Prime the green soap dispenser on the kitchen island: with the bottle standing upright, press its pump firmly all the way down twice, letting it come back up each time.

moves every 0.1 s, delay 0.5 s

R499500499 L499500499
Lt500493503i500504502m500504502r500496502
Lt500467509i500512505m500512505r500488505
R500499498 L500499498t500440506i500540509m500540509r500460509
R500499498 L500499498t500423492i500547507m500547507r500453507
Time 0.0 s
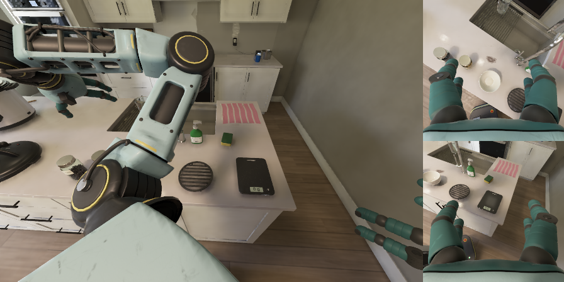C544 R575559273478551584594488531112t519434631i519566631m481566631r481434631e599592183 L403554353480575562587484547112t519566631i519434631m481434631r481566631e487523333

Lt500430477i500541503m500541503r500459503
Lt500459480i500526499m500526499r500474499
Lt500482488i500508500m500505500r500495500
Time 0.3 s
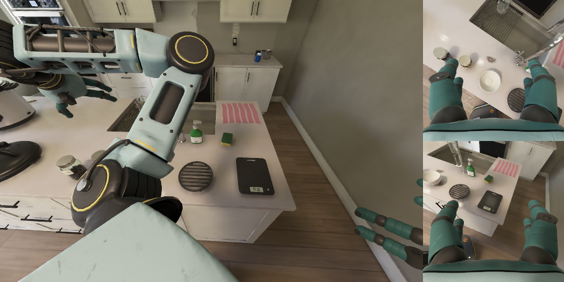C544 R574559273478551584594488531112t519434631i519566631m481566631r481434631e599592183 L403554353480575562587484547109t519561633i519436632m481436632r481564632e487523334

Lt499487491i500515499m500501500r500499500
Lt496496496i500523492m500501495r500499495
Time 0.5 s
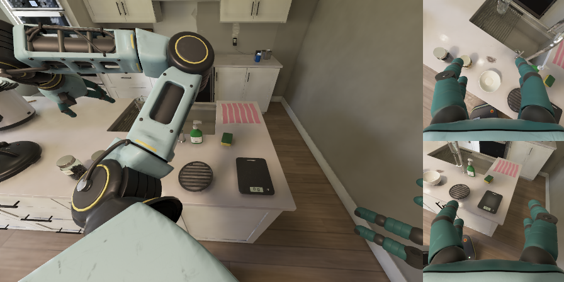C544 R574559273478551584594488532112t519434631i519566631m481566631r481434631e599592183 L403554353480575562587484547070t519534640i519448637m481448637r481552637e487523334

Lt489509501i500519482m500503482r500497482
Lt485517502i500514469m500504470r500496470
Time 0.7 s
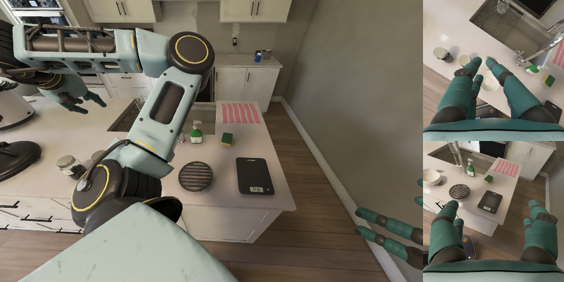C544 R575559272478551584594488532112t519434631i519566631m481566631r481434631e599592183 L403554352480575562587484547000t519485632i519475641m481477641r481523641e488523333

Lt487517501i500510471m500499471r500501471
Lt494510500i500506479
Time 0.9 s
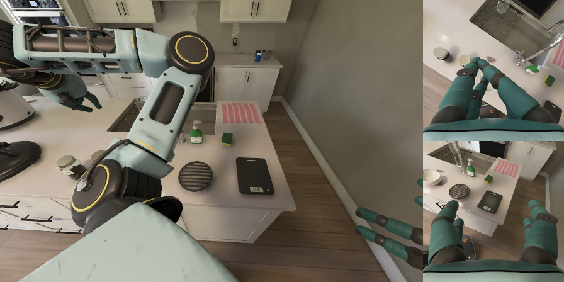C544 R575559272478551584594488532112t519434631i519566631m481566631r481434631e599592183 L403554352480575562587484547000t519481629i519470641m481487640r481513640e487523334

Lt497505500i500501489
Lt499500500i500499495m500497497r500503497
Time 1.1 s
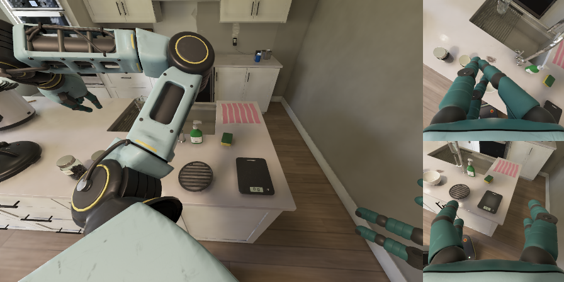C544 R575559272478551584594488532112t519434631i519566631m481566631r481434631e599592183 L403554352480575562587484547000t516483630i519474640m481488638r481512638e488523333

Lt499498499i500499497m500499498r500501498
L504503502500501500500t499499500
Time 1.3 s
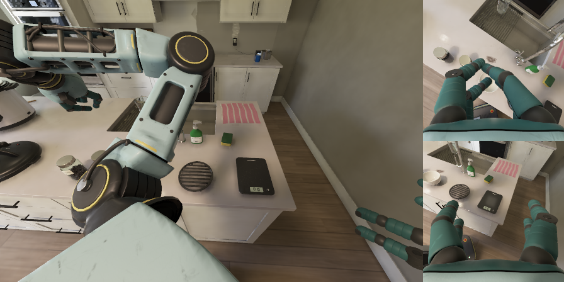C544 R575559272478551584594488532112t519434631i519566631m481566631r481434631e599592183 L403554352480575562587484547000t508490631i519481629m481491625r481509625e488523333

L511509507501503500500i500500499
L521518515501505500500
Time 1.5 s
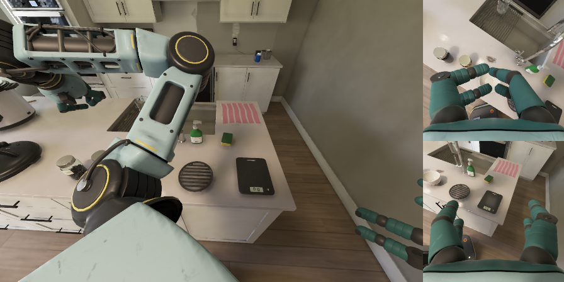C544 R575559272478551584594488532112t519434631i519566631m481566631r481434631e599592183 L403554352480575562587484547000t502500631i519487612m481489609r481511609e487523333

L531525522502507500500t499500501i500501499
L540532528502509499500
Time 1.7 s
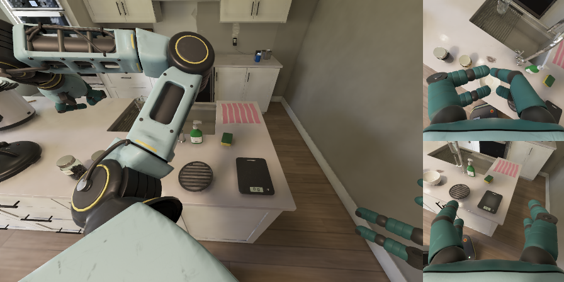C544 R575559272478551584594488532112t519434631i519566631m481566631r481434631e599592183 L403554352480575562587484547000t502500632i519487607m481487606r481513606e488523333

L546537533502511499500
L550540535503512499500
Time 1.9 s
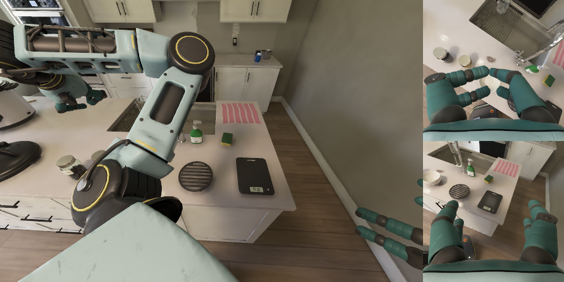C544 R575559272478551584594488532112t519434631i519566631m481566631r481434631e599592183 L403555353480575562587484547000t502499631i519486606m481488605r481512605e488523333

L551542536503513499500
L552543536503513499500
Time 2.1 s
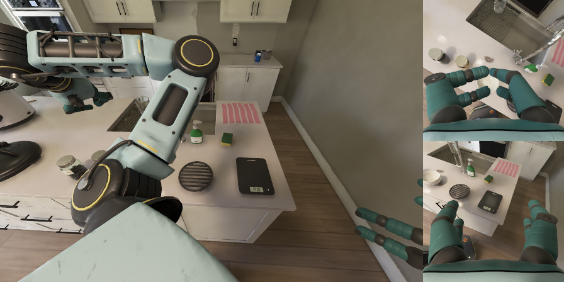C544 R575559273478551584594488531112t519434631i519566631m481566631r481434631e599592183 L407558356481575564588484544000t502500632i519486606m481488605r481512605e490525333

L552543536503513499500
L553543537503512499500
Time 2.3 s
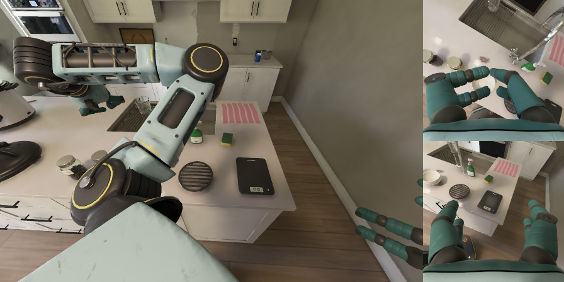C544 R575559273478551583594488531112t519434631i519566631m481566631r481434631e599592183 L413563360485574565590483540000t501500633i519487605m481488605r481512605e495527332

L553542537503512499500
L553542538502512499500
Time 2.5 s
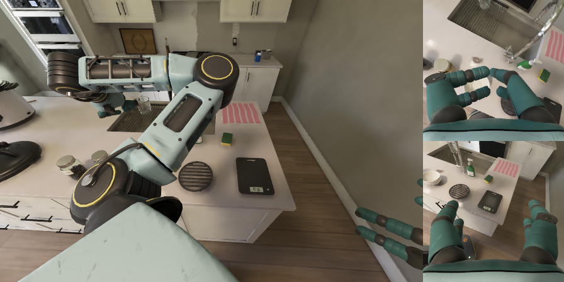C544 R575559272478551583594488531112t519434631i519566631m481566631r481434631e599592183 L421569366489573567592483534000t501500633i519487605m481488605r481512605e501531329

L552542537502513499500
L552543538503513499500
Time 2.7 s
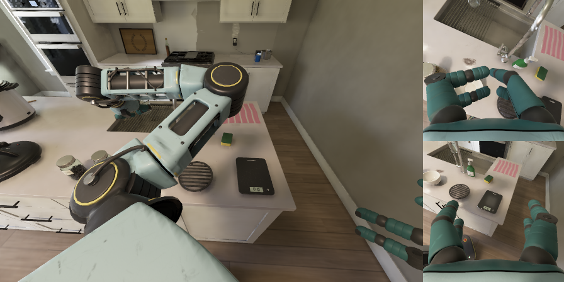C544 R574559272478551583594488531112t519434631i519566631m481566631r481434631e599592183 L429576372494572569595482527000t501500633i519487605m481488605r481512605e506534327

L552543538503513499500
L550541536503512499500
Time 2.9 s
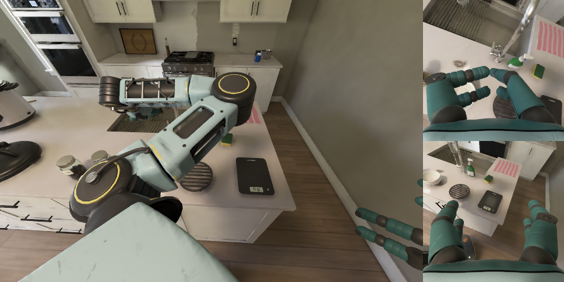C544 R574559272478551583594488531112t519434631i519566631m481566631r481434631e599592183 L439584380500571570596481519000t501500633i519487605m481488605r481512605e513540322

L546536532503511499500
L537529526503509499500
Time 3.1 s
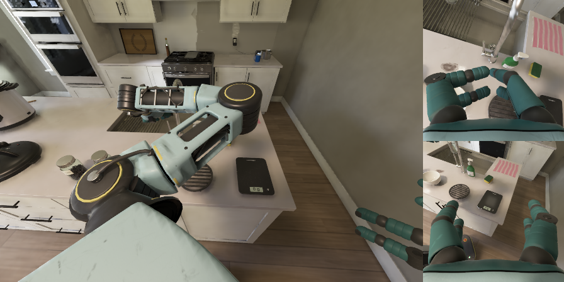C544 R574559272478551584594488531112t519434631i519566631m481566631r481434631e598592183 L445589384503571571597481515000t501500633i519487605m481488605r481512605e514542321

L528522520502507499500
L518514513
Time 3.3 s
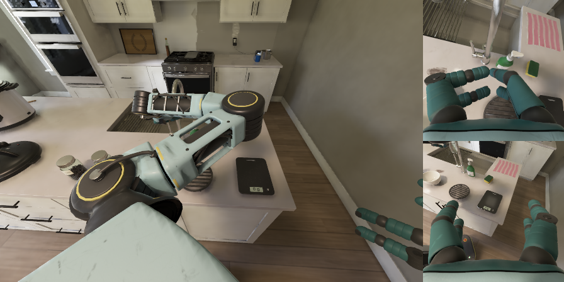C544 R574559272478551584594488531112t519434631i519566631m481566631r481434631e598592183 L454595390508570571598481508000t501500633i519487605m481488605r481512605e517546319

hold
hold
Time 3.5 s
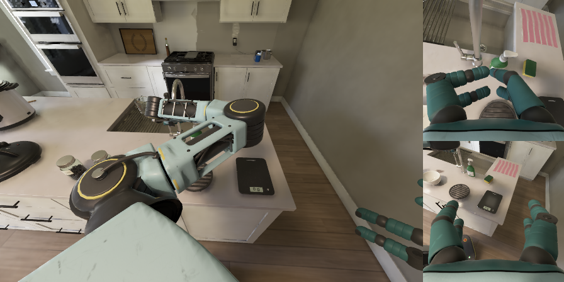C544 R574559272478551584594488531112t519434631i519566631m481566631r481434631e598592183 L462602396513569571598480501000t501500633i519487605m481488605r481512605e518550318

hold
hold
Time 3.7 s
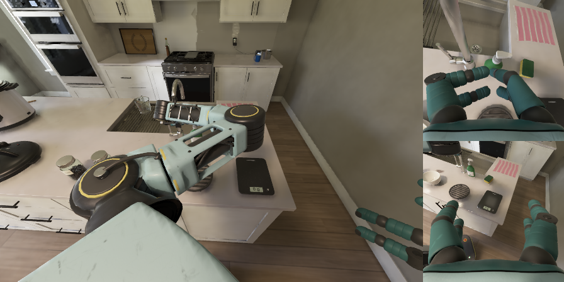C544 R574559272478551584594488531112t519434631i519566631m481566631r481434631e598592183 L468608401517568571598480495000t501500633i519487605m481488605r481512605e518554317

hold
hold
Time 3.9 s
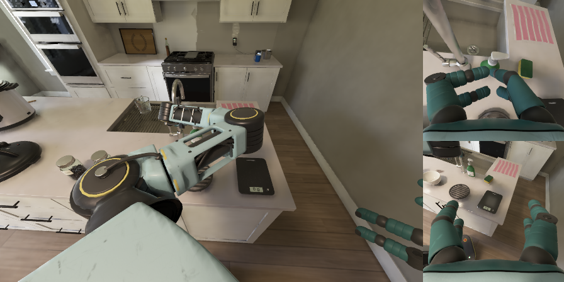C544 R574559272478551584594488532112t519434631i519566631m481566631r481434631e598592183 L470609402519568571598480494000t501500633i519487605m481488605r481512605e518554317

hold
L498499499
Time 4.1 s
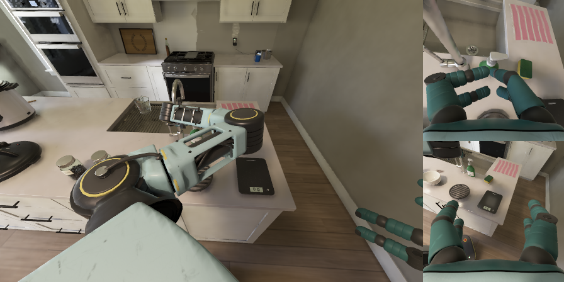C544 R574559272478551584594488532112t519434631i519566631m481566631r481434631e598592183 L471609403519567571598479493000t501500633i519487605m481488605r481512605e519555317

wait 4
L501500505
L503500511e497499504
L505502520e494499508
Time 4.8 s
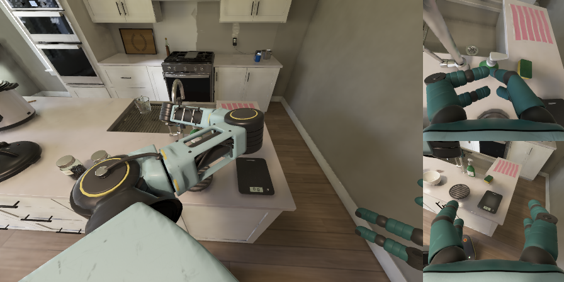C544 R574559272478551584594488532112t519434631i519566631m481566631r481434631e598592183 L471609403519567571598480493000t501500633i519487605m481488605r481512605e518555317

L507504526e492501510
L508507528e491504511
L507510527501500500500e491505511
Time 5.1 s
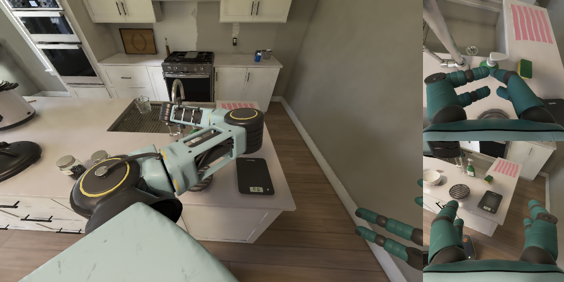C544 R574559272478551584594488532112t519434631i519566631m481566631r481434631e598592183 L471609403519567571598480493000t501500633i519487605m481488605r481512605e518555317

L505513520e492508509
L503515513
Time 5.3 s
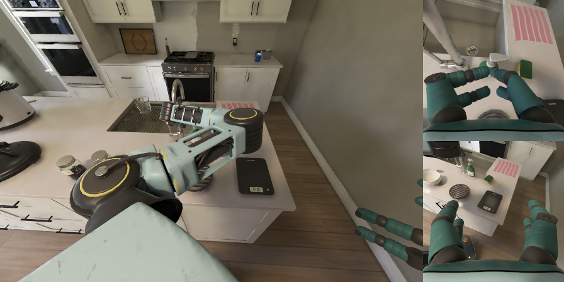C544 R574559272478551584594488532112t519434631i519566631m481566631r481434631e598592183 L471609404519567571598480493000t501500633i519487605m481488605r481512605e518555318

L502516506
L500516502
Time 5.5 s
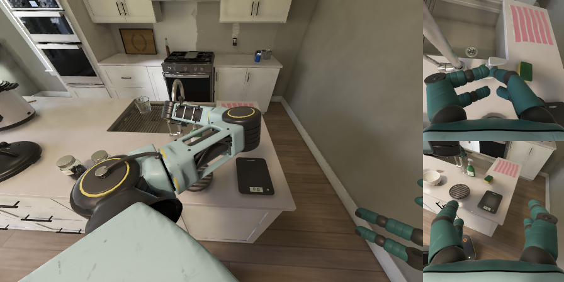C544 R574559272478551584594488532112t519434631i519566631m481566631r481434631e598592183 L472610408519568571598479493000t501500633i519487605m481488605r481512605e517555319

L500516500
L500515499
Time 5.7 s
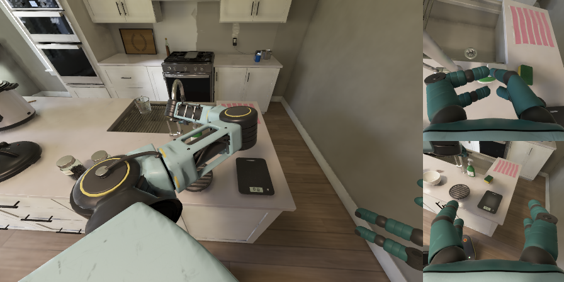C544 R574559272478551584594488532112t519434631i519566631m481566631r481434631e598592183 L474612412519568571598479493000t501500633i519487605m481488605r481512605e515555321

L500515499
L499516499t500502500
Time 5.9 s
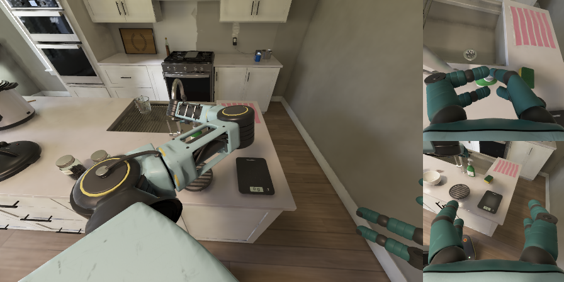C544 R574558272478551584594488532112t519434631i519566631m481566631r481434631e599592183 L474613415519567571598480493000t501500633i519487605m481488605r481512605e514556322

L499515500
L499514500t499501500
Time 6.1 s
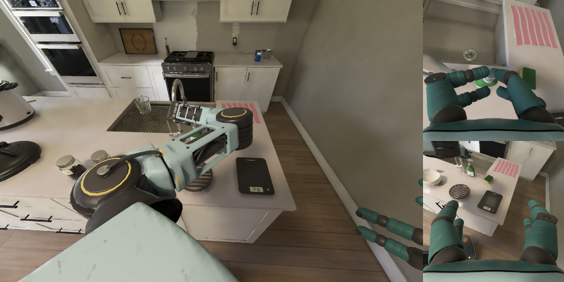C544 R574558272478551584594488532112t519434631i519566631m481566631r481434631e599592183 L475616416519567572598480493000t501500633i519487605m481488605r481512605e514558323

L500512501t499500499
Lt498500499
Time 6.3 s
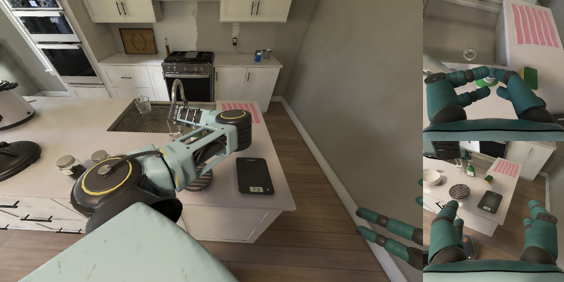C544 R574558272478551584594488532112t519434631i519566631m481566631r481434631e599592183 L475619416519567572598480493000t501500633i519487605m481488605r481512605e514560323

hold
Lt497500499
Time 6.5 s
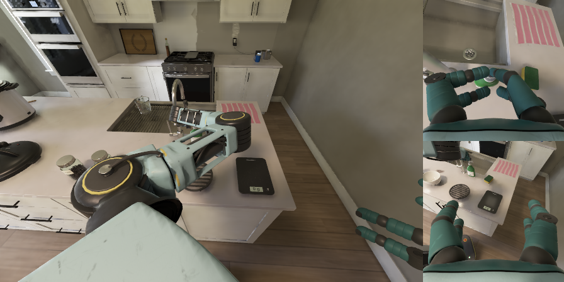C544 R574558272478550584594488532112t519434631i519566631m481566631r481434631e598592184 L475620416519567572598480493000t502500633i519487605m481488605r481512605e513561323

Lt497500499
hold
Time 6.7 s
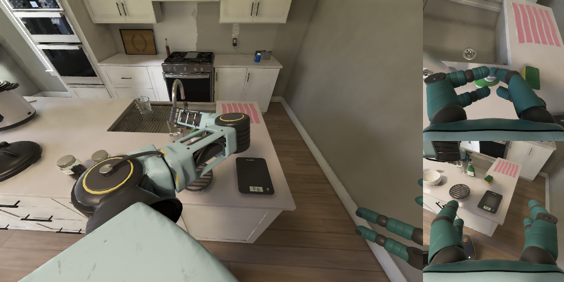C544 R574558273478550584594488531112t519434631i519566631m481566631r481434631e598592184 L475621417519566572598479493000t503500633i519487605m481488605r481512605e513562324

L498508502t496500499
L498502502
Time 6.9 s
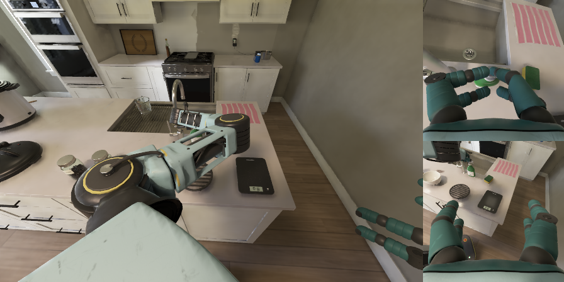C544 R575558273478550584594488531112t519434631i519566631m481566631r481434631e598592184 L475622417519566573598479493000t503500633i519487605m481488605r481512605e513562324

L498495501
L498488501t495501499
L499483500t496501499
L499484500t497502499
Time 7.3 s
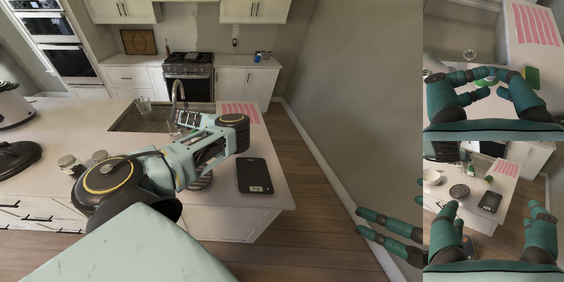C544 R575558273478550584594488531112t519434631i519566631m481566631r481434631e598592185 L475621417519566573598479493000t503499632i519487605m481488605r481512605e513562325

L500487499t497500498
L499493499t499500499
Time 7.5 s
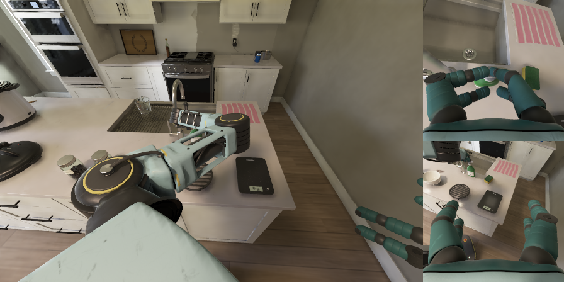C544 R575558273478550584594488532112t519434631i519566631m481566631r481434631e598592184 L475621417519566572598479493000t502499632i519487605m481488605r481512605e513561324

L499499499t500501500
L499508499t501500499
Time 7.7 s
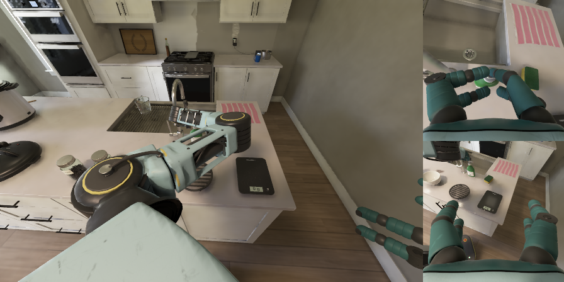C544 R575558273478551584594488532112t519434631i519566631m481566631r481434631e599592183 L475619416519567572598480493000t500499633i519487605m481488605r481512605e513561323

L499514499
L499518499
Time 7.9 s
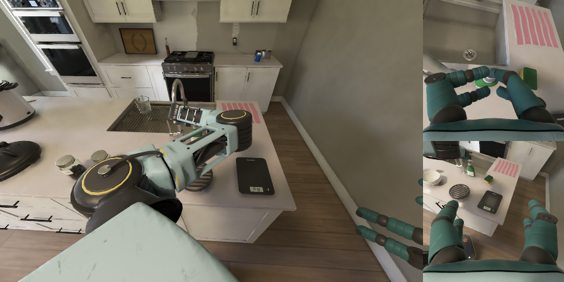C544 R574558272478551584594488532112t519434631i519566631m481566631r481434631e599592183 L475617416519567572598480493000t501500633i519487605m481488605r481512605e514559322

L499519499
L500518499
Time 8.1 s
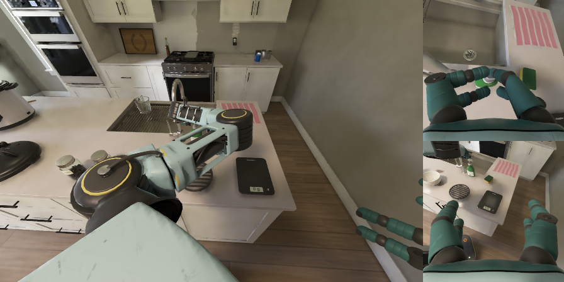C544 R574558272478551584594488532112t519434631i519566631m481566631r481434631e599592183 L475616416519567572598480493000t500499633i519487605m481488605r481512605e514558322

L500517499
L499514500
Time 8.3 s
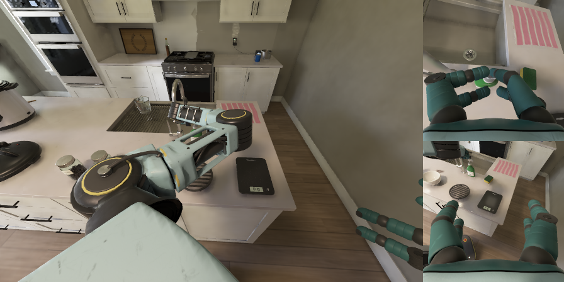C544 R574558272478551584594488532112t519434631i519566631m481566631r481434631e599592183 L475617416519567572598480493000t501500632i519487605m481488605r481512605e514559323

hold
hold
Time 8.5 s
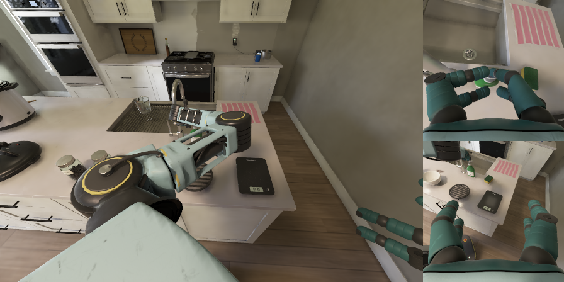C544 R574558272478550584594488532112t519434631i519566631m481566631r481434631e598592183 L475620416519567572598480493000t502500632i519487605m481488605r481512605e513561323

hold
Lt495501499
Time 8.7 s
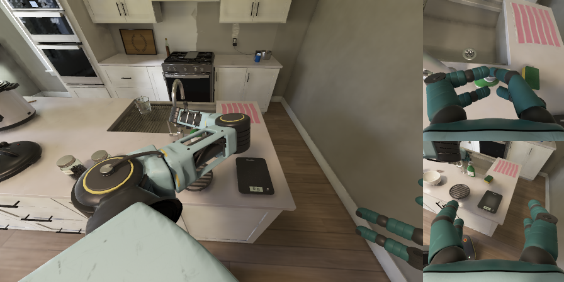C544 R574558272478550584594488531112t519434631i519566631m481566631r481434631e598592184 L475621417519566572598479493000t503499633i519487605m481488605r481512605e513562324

hold
L499510502t494501499
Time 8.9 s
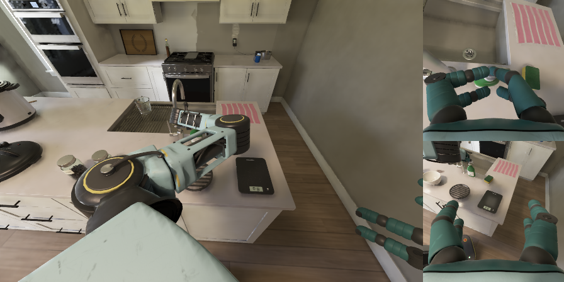C544 R574558273478550584594488531112t519434631i519566631m481566631r481434631e598592185 L475622417519566573598479493000t504499633i519487605m481488605r481512605e513563324

L499504502t495501499
L499498502t496500498
L500489503t496501498e502488500
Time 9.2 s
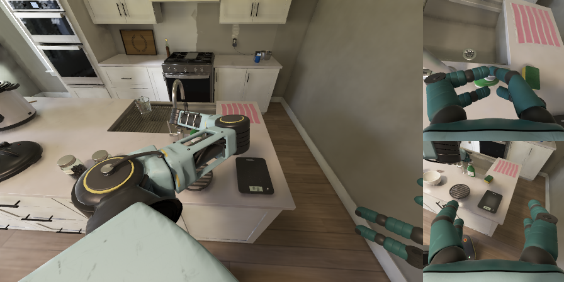C544 R574559273478550584594488532112t519434631i519566631m481566631r481434631e598592185 L475622417519566573598479493000t504499633i519487605m481488605r481512605e513563325

L499481501t495500497e503483499
L499474497t496503499
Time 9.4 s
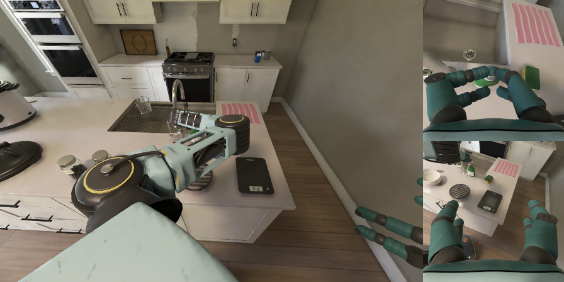C544 R575558273478550584594488532112t519434631i519566631m481566631r481434631e598592185 L475621417519566573598479493000t503499634i519487605m481488605r481512605e513563325

L497468492t497503499
L495462483t499501499
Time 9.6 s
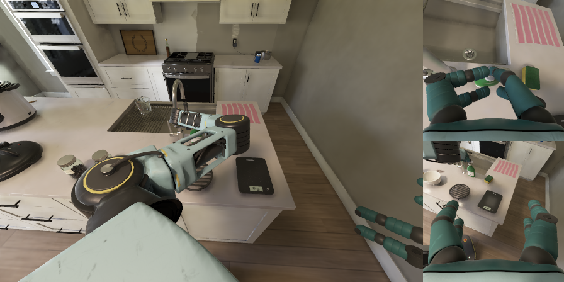C544 R575558273478550584594488532112t519434631i519566631m481566631r481434631e599592185 L475621417519566573598479493000t503499634i519487605m481488605r481512605e513563324

L492459473t500499499
L491459463t500499499
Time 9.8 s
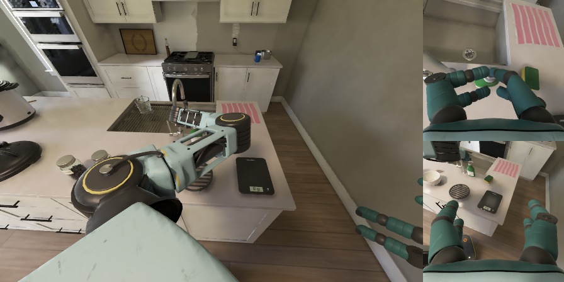C544 R575558273478551584594488531112t519434631i519566631m481566631r481434631e599592184 L475619416519567572598480493000t501499632i519487605m481488605r481512605e513561323

L488461455
L487465452
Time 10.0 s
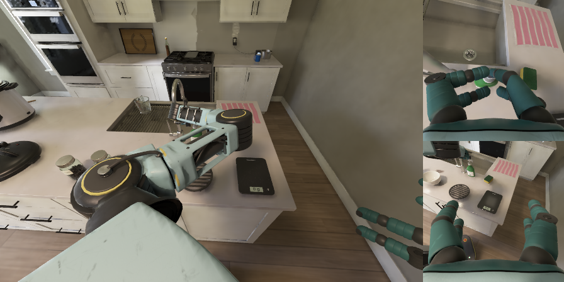C544 R574558272478551584594488531112t519434631i519566631m481566631r481434631e599592183 L475616416519567572598480493000t500501633i519487605m481488605r481512605e514559322

L487469453
L489476460
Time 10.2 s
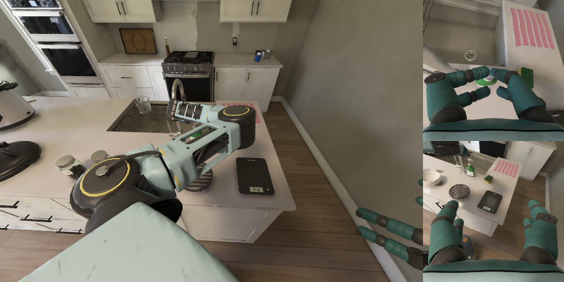C544 R574558272478551584594488531112t519434631i519566631m481566631r481434631e599592183 L474610413519567572598480493000t501501633i519487605m481488605r481512605e515556321

L492483469
L495490480
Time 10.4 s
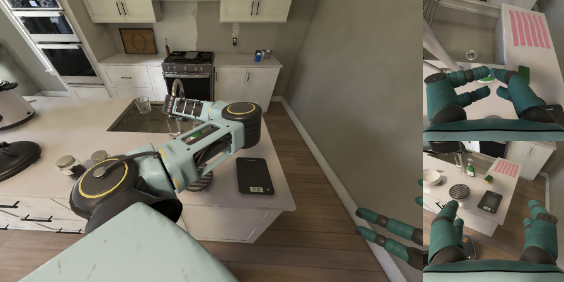C544 R574558272478551584594488532112t519434631i519566631m481566631r481434631e598592183 L472604408519567572598480493000t501500632i519487605m481488605r481512605e517552319

L497495490
hold
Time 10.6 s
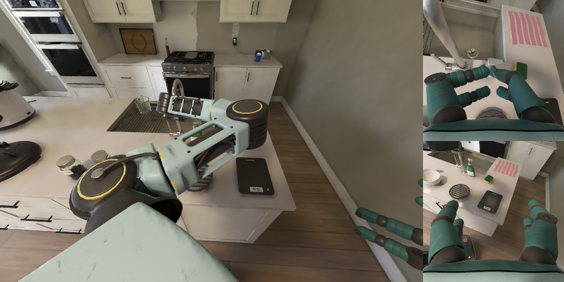C544 R574558272478551584594488532112t519434631i519566631m481566631r481434631e598592183 L471598401519567572598480493000t501500632i519487605m481488605r481512605e519549316

hold
hold
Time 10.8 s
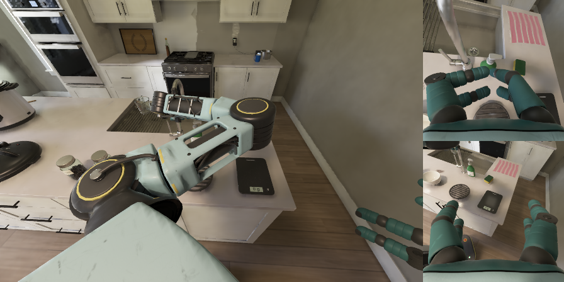C544 R574558272478551584594488532112t519434631i519566631m481566631r481434631e598592183 L469594394519567572598480493000t501500632i519487605m481488605r481512605e521547313

hold
Lt501503501i500499503m500498503r500502503
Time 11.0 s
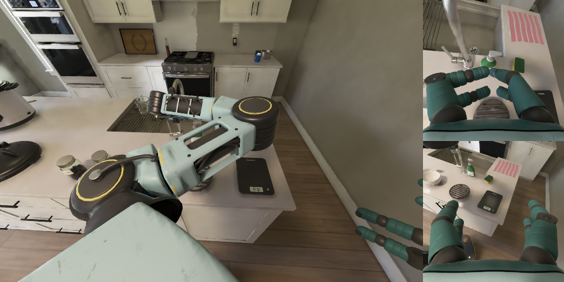C544 R574558272478551584594488532112t519434631i519566631m481566631r481434631e598592183 L468593391519567572598480493000t501500632i519487605m481488605r481512605e522545312

Lt504518506i500488516m500488516r500512516
Lt509539506i500469525m500468525r500532525
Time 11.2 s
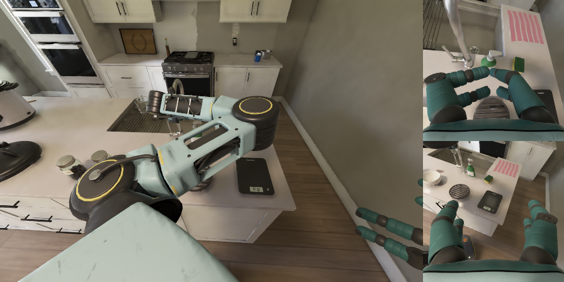C544 R574558272478551584594488532112t519434631i519566631m481566631r481434631e598592183 L468593391519567572598480493000t501500632i519487605m481488605r481512605e522545311

Lt513550501i500457522m500457522r500543522
Lt512545494i500463511m500462511r500538511
hold
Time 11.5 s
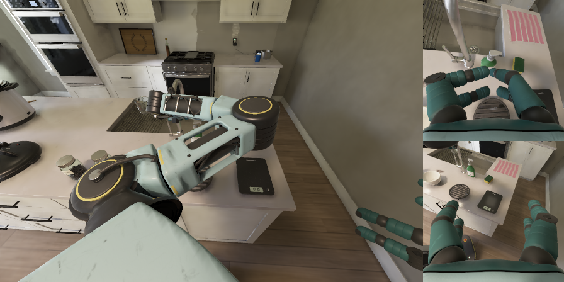C544 R574558272478551584594488532112t519434631i519566631m481566631r481434631e598592183 L468593391519567572598480493000t501500632i519487605m481488605r481512605e522545312

Lt504515495i500489500
Li500492499m500493499r500507499
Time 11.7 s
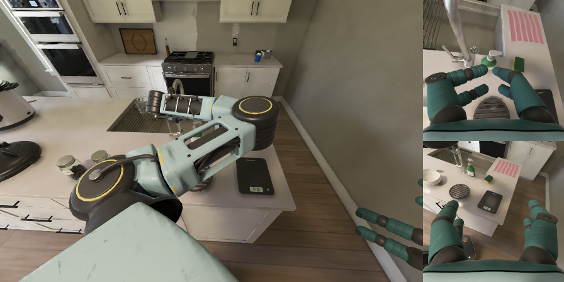C544 R574558272478551584594488532112t519434631i519566631m481566631r481434631e598592183 L468593391519567572598480493027t506519638i519475621m481476621r481524621e522545312

Lt501503499
hold
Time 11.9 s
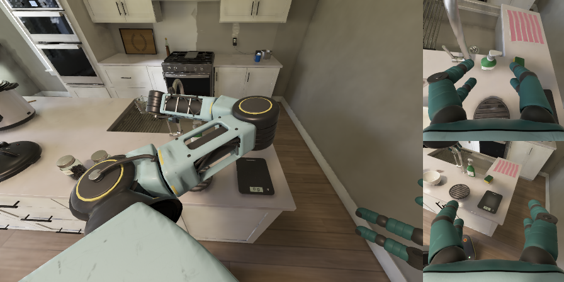C544 R574558272478551584594488532112t519434631i519566631m481566631r481434631e598592183 L468593391519567572598480493075t512545638i519453632m481453631r481547631e522545312

hold
hold
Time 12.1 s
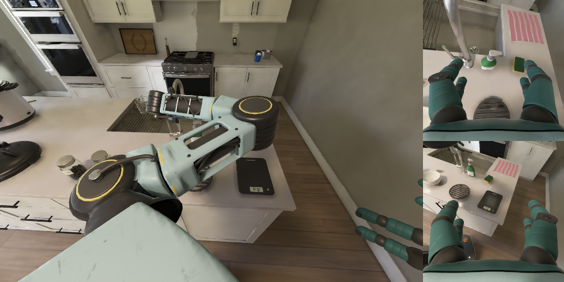C544 R574558272478551584594488532112t519434631i519566631m481566631r481434631e598592183 L468593391519567572598480493108t517563632i519439632m481439632r481561632e522545312

hold
hold
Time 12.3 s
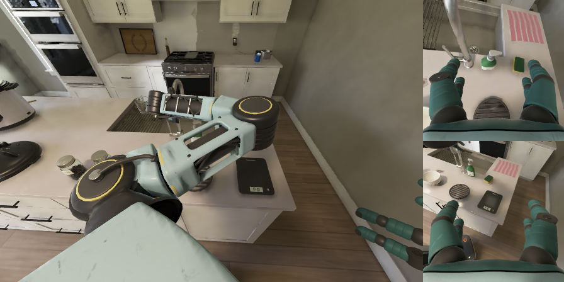C544 R574558272478551584594488532112t519434631i519566631m481566631r481434631e598592183 L468593391519567572598480493112t518566632i519436632m481436631r481564631e522545312

hold
hold
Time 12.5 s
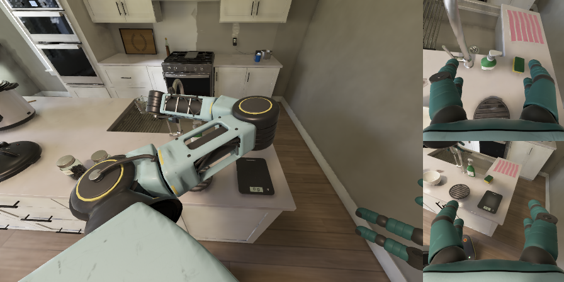C544 R574558272478551584594488532112t519434631i519566631m481566631r481434631e598592183 L468593391519567572598480493112t518566631i519434631m481434631r481566631e522545312

hold
hold
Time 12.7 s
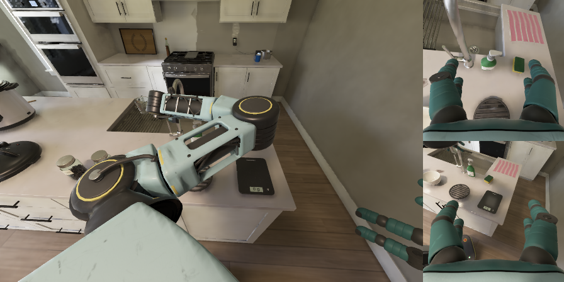C544 R574559272478551584594488532112t519434631i519566631m481566631r481434631e598592183 L468593391519567572598480493112t518566631i519434631m481434631r481566631e522545312

hold
hold
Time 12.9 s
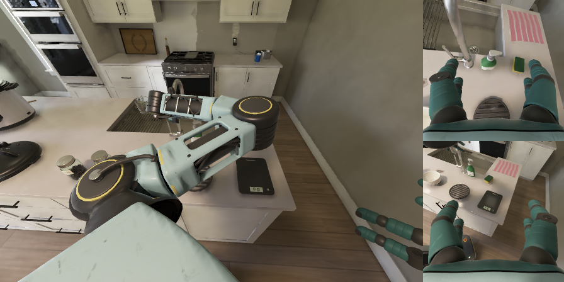C544 R574559272478551584594488532112t519434631i519566631m481566631r481434631e598592183 L468593391519567572598480493112t518566631i519434631m481434631r481566631e522545312

hold
hold
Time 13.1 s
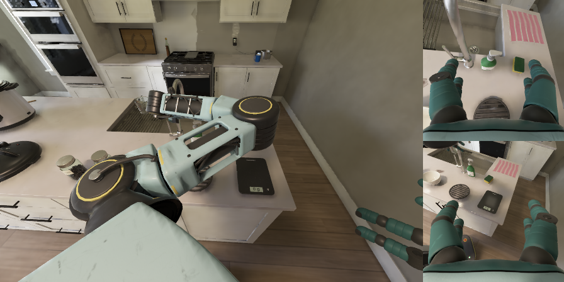C544 R574559272478551584594488532112t519434631i519566631m481566631r481434631e598592183 L468593391519567572598480493112t518566631i519434631m481434631r481566631e522545312

done
